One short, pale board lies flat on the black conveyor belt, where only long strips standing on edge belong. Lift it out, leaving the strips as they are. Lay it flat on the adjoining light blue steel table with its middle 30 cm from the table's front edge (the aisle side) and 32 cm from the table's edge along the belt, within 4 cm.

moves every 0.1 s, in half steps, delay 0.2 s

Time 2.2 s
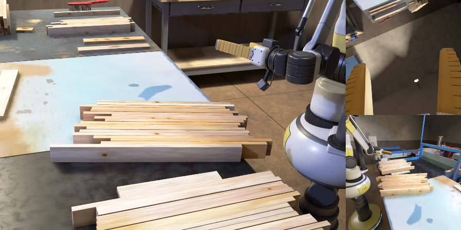C527 R549597558446507584417480448111e631517552

hold
R494506497496500501500
R486514491486498502500
R474526484472498505500
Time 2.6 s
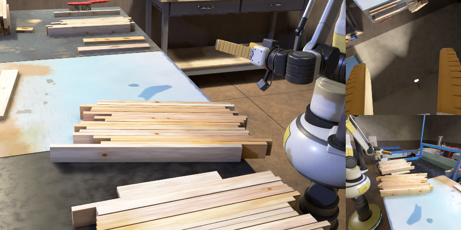C527 R549597558446507584417479448111e630517552

R464540476459500508500
R457550466449502510500
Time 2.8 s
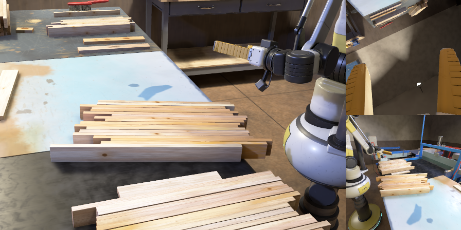C527 R546600556445514582418473450111e631517553

R456556456442502511494
R463556452440506512500
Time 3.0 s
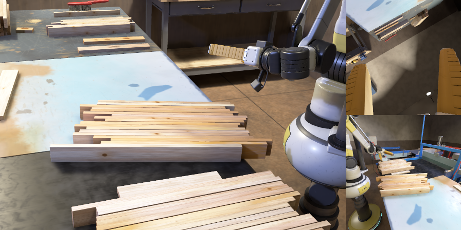C527 R541605553445527579419460457111e631517553

R466554449439510511494
R469552447442512508500
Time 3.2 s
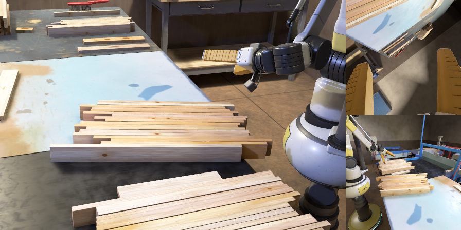C527 R537612547445542572420448469105e631517553

R474550445440516509494
R477548443442518508500
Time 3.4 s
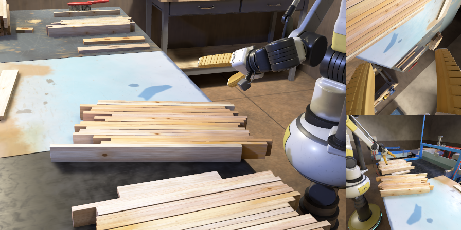C527 R533617542447555565421440486099e630517553

R478544441443520506494
R481542438443524506500
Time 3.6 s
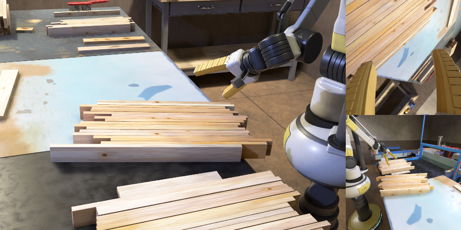C527 R531623535449566555423437505093e629517553

R484540436443526506494
R485538437446528504500
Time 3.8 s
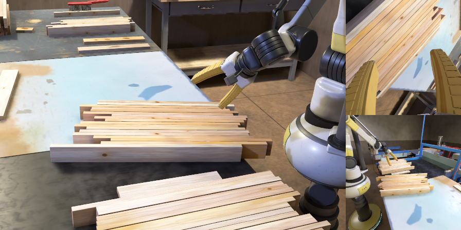C527 R528627529452575545426438526087e628517552

R485534437446530501493
R484534436446530501500
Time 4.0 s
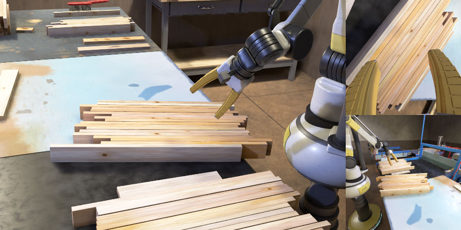C527 R527632522455582534431444546081e626518551

R484536439448532500500
R481544436448534500500
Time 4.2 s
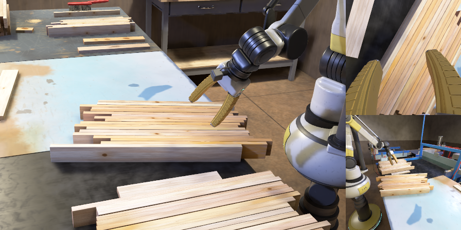C527 R525635515458588522438454564075e624518550

R477552434449534498500
R472562438452532495500
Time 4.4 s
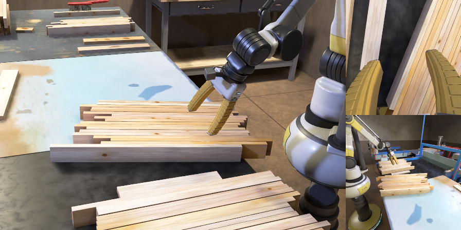C527 R523640508460591511448468579075e620519548

R468574445458530496500
R472570458469524496500
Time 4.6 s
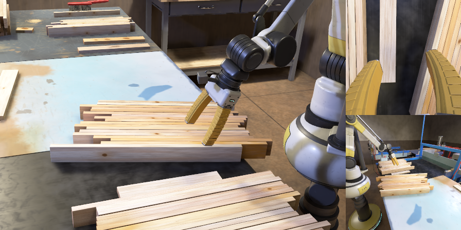C527 R520646501462592499458484589075e614521545

R481552474482514495500
R491530487490506498500
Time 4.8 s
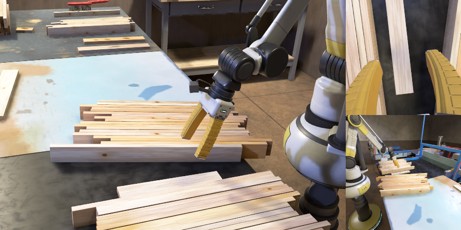C527 R517655496463592492467495594075e606525541

hold
R500502500
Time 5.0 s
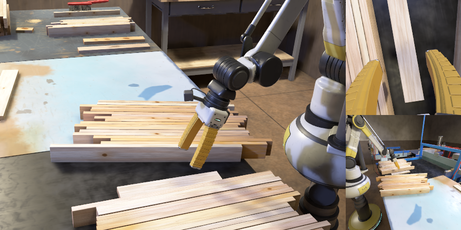C527 R515658494463592489470499595075e602526539

hold
hold
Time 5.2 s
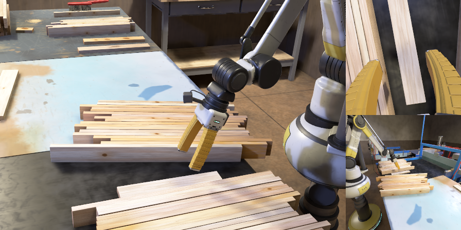C527 R515658494463592488469500595075e602527539

R496504501
R489512502
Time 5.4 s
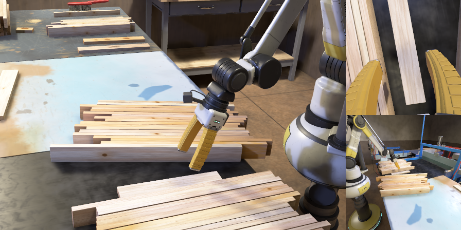C527 R515659494463592488469500595075e602527539

R477526502
R469542502
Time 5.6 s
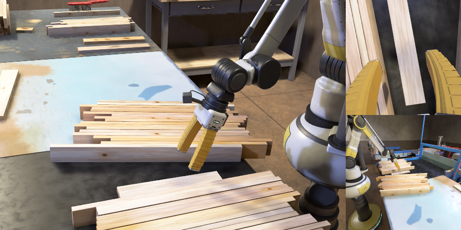C527 R514660494463592488469500595075e600527538

R466556499
R468564495
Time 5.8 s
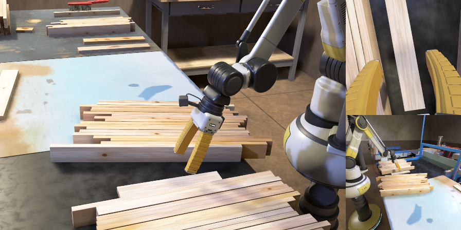C527 R511664495463592488469500595075e596530536

R475558493
R480548494
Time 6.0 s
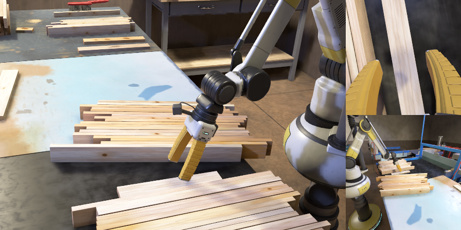C527 R507671494463592488469500595075e589535533

R487534495
R492524497
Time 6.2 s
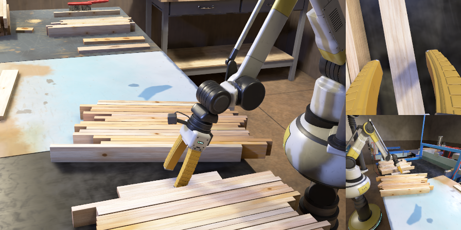C527 R505677493463592488469500595075e585539531

R496514498
hold
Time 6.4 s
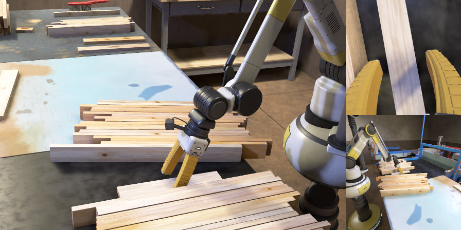C527 R504680493463592488469500595075e582542530

R500500500
hold
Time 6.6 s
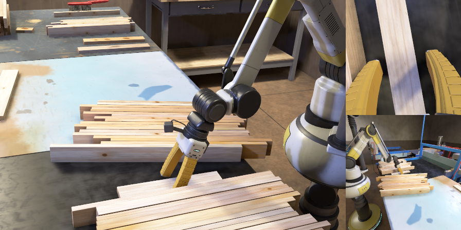C527 R504680493463592488469500595075e582542530

R500500500500500500460
R500500500500500500460
R500500500500500500460
hold
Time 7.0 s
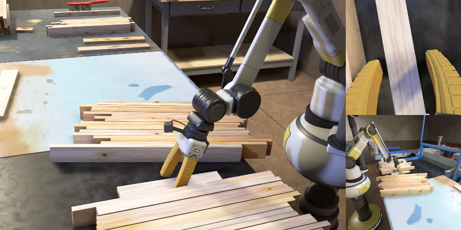C527 R504680493463592488469500595075e582542530

R500500500500500500460
R500500500500500500460
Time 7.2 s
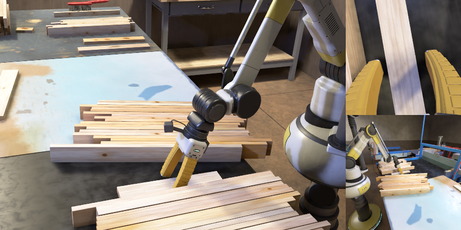C527 R504680493463592488469500595054e582542530

R500500500500500500490
R499494499500500500490
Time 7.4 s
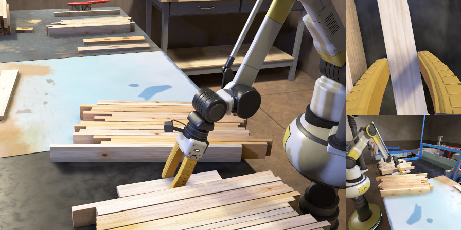C527 R504680493463592488469500595047e582542530

R500484500500500500490
R500466500
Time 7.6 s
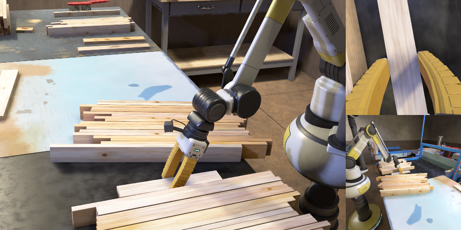C527 R504680493463592488469500595047e582542530

R500448500
R500434500
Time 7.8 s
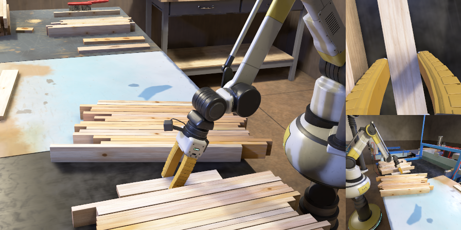C527 R504678493463592488469500595047e584540531

R501426501
R498430510
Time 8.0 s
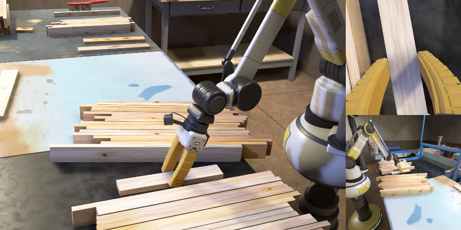C527 R504671493464592489469500595047e589535534

R494440522
R493460528
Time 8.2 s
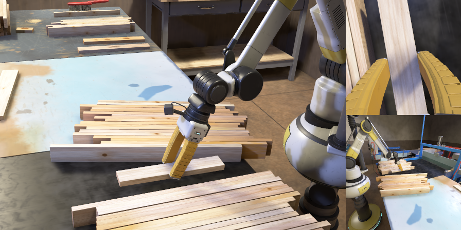C527 R504663493464593489469500595047e594531537

R493478525
R497488517
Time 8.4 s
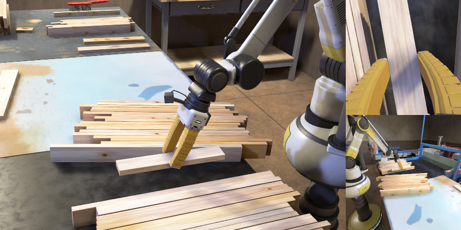C527 R503657496464592488469500595047e597529540

hold
hold
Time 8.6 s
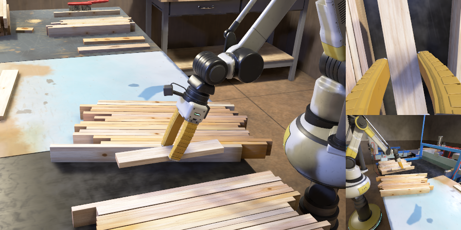C527 R502655499463592488469500595047e598528541

R499500501
R495500515500502500500
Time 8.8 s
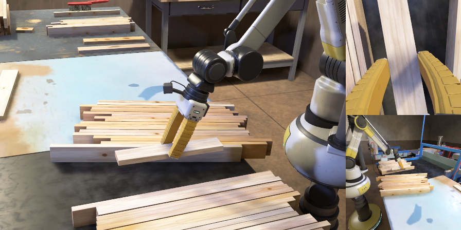C527 R502655499463592488469500595047e598528541

R492500535500504500500
R485500563500508500500
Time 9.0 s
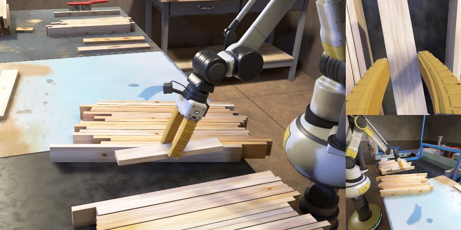C527 R502655500463592489470500595047e598528541

R479500583500510500500
R475500600500512500500
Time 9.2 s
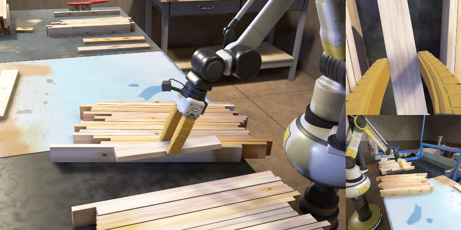C527 R500655507463592489472500596047e597528544

R474498604500512500500
R472498608503514500500
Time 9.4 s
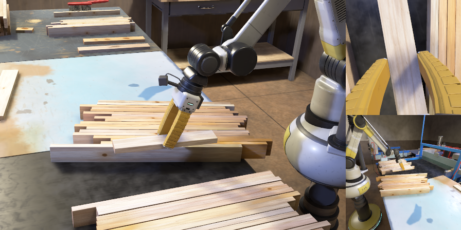C527 R498655517463592490476501597047e597527547

R474500607503514500500
R472500608501514501500
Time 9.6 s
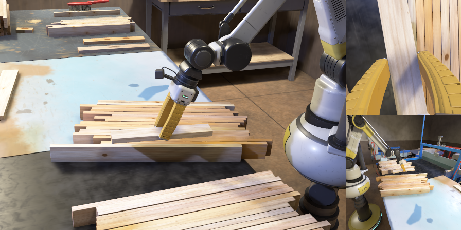C527 R495655529462592492481501598047e596527551

R474500604501514501500
R474500604503514500500
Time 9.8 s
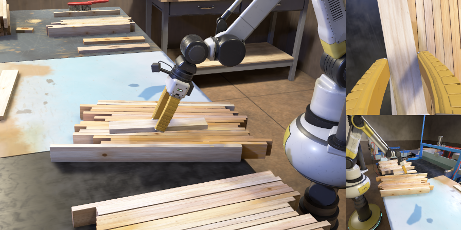C527 R492655541462592494486501599047e595527555

R474498607503514500500
R472498605501512501500
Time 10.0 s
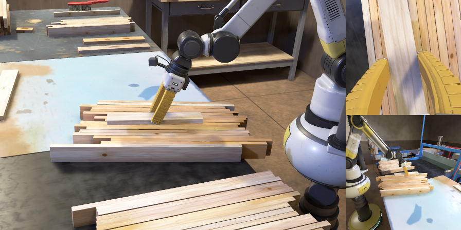C527 R489655553462592496491500600047e593528559

R474500604501512501500
R474500604503514500500
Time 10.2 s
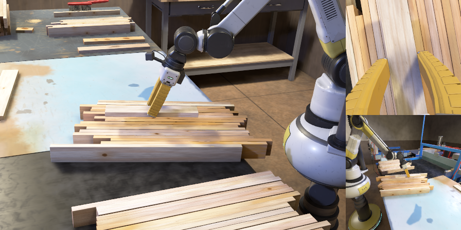C527 R486655565461592498496501600047e592529563

R474500604501514499500
R472500608500514500500
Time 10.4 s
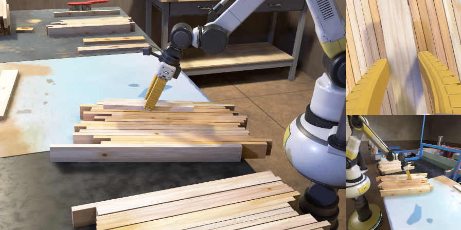C527 R483655576461592500501500600047e590530566

R474500607501514501500
R477498604501512501500
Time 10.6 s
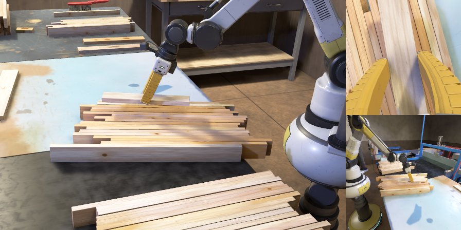C527 R480655588462592502506501600047e587532571

R475498605503512500500
R474500607503514500500
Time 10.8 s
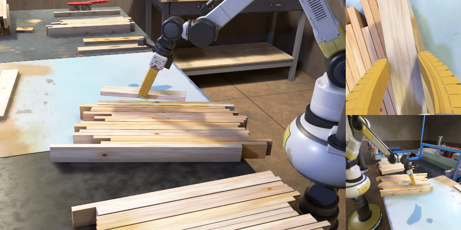C527 R477655600462592503510501599047e585534575

R474500604501514501500
R474504604501514501500
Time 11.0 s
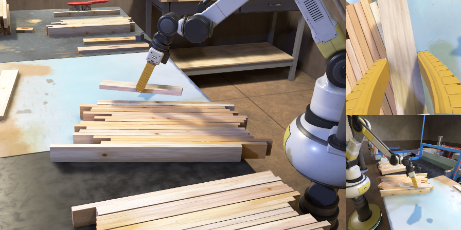C527 R474655612463593506515500599047e583537580

R474512604501512501500
R475534594501510501500
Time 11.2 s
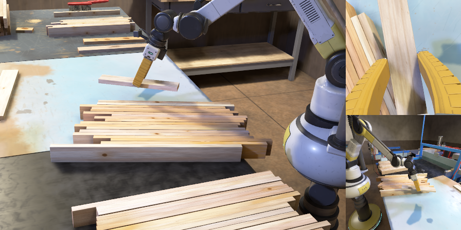C527 R471655623463592507521500598047e581540584

R480556581501510501500
R485574557
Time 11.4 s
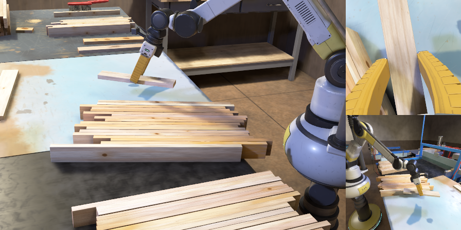C527 R469659634463592509524501597047e577545589

R492580529
R497570511
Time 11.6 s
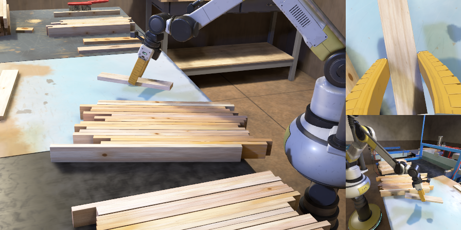C527 R467667641463592510527501596047e573552593

R500550503
R501532499
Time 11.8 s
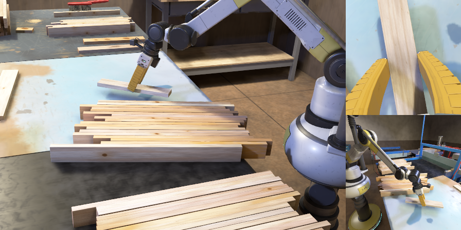C527 R466675643462592510527500596047e570557596

R501522499
R500512500
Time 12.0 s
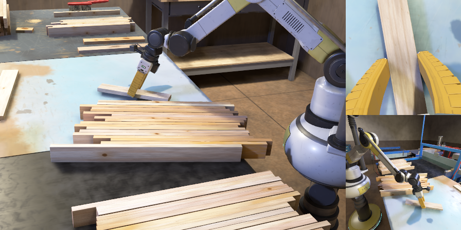C527 R467679643462592510527500596047e569559596

hold
hold
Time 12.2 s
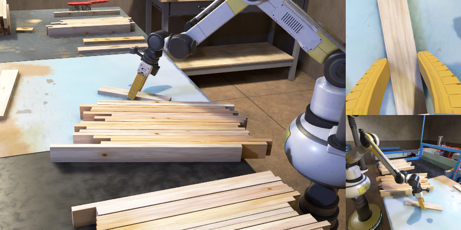C527 R467680642462592510527500596047e568560597

R500500500500500500534
hold
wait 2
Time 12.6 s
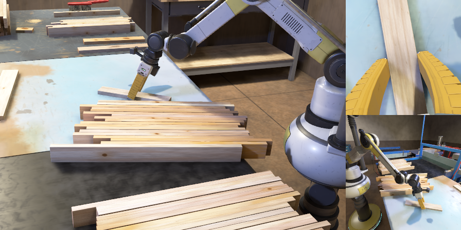C527 R467680642462592510527500596047e568560597

hold
hold
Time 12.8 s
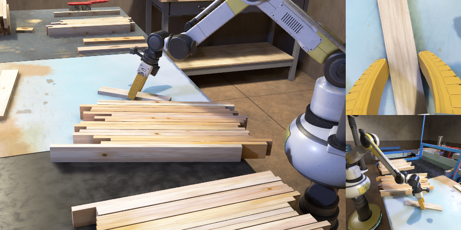C527 R467680642463592510527500596073e568560597

R500494500
R500482500
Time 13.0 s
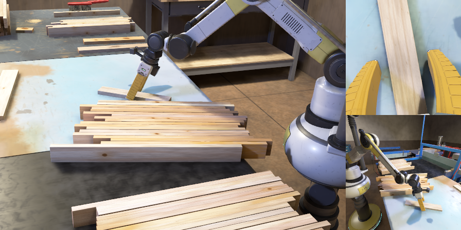C527 R467680642462592510527500596079e568560597

R501464499
R507444496
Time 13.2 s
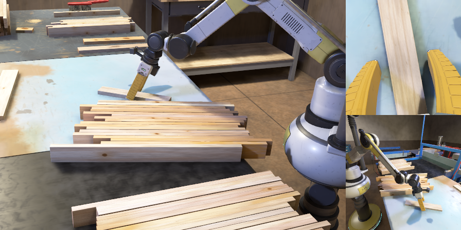C527 R467679643463592510527500596079e569559596

R516430496
R524420494
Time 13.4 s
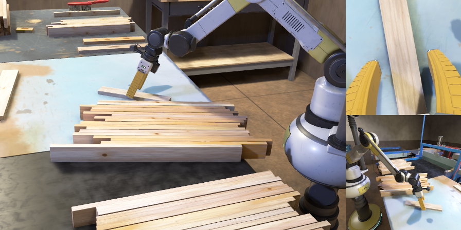C527 R467675642463592510527500596079e571555595

R529420493
R526426492
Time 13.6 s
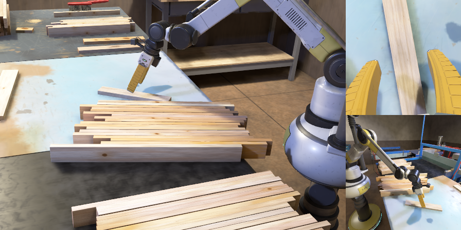C527 R469666642463592510527500596079e576549593

R520440495
R514460495
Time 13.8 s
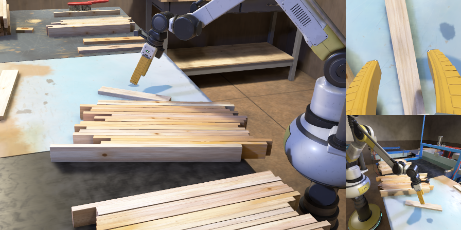C527 R472657641463592510527500596079e580543591

R507478496
hold
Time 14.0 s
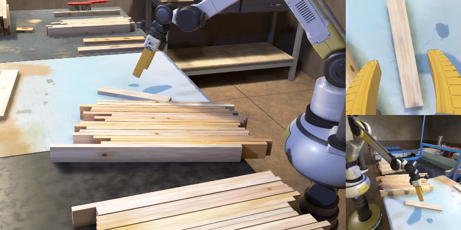C527 R474651640463592510527500596079e583540590

hold
hold
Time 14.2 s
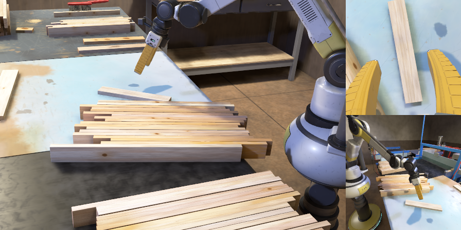C527 R475649640463592510527500596079e584540589

hold
hold
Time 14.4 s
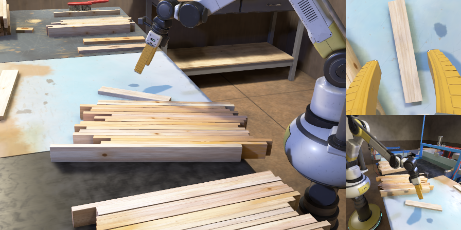C527 R475650640463592510527500596079e584540589

hold
hold
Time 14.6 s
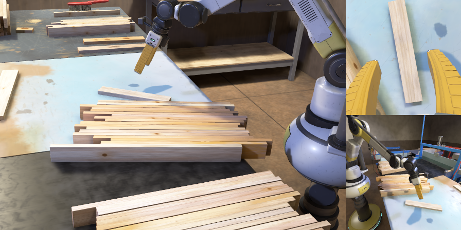C527 R475650640462592510527500596079e584540589

hold
hold
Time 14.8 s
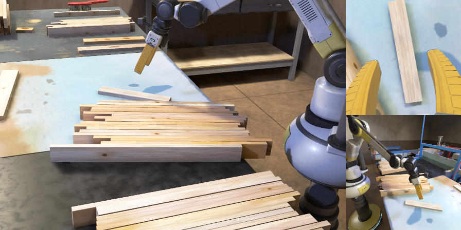C527 R475650640463592510527500596079e584540589

hold
hold
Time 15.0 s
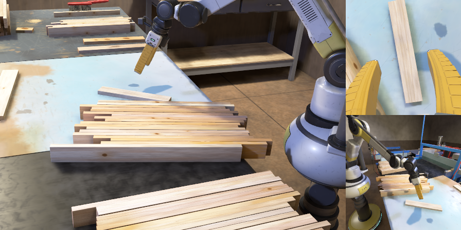C527 R475650640462592510527500596079e584540589

done
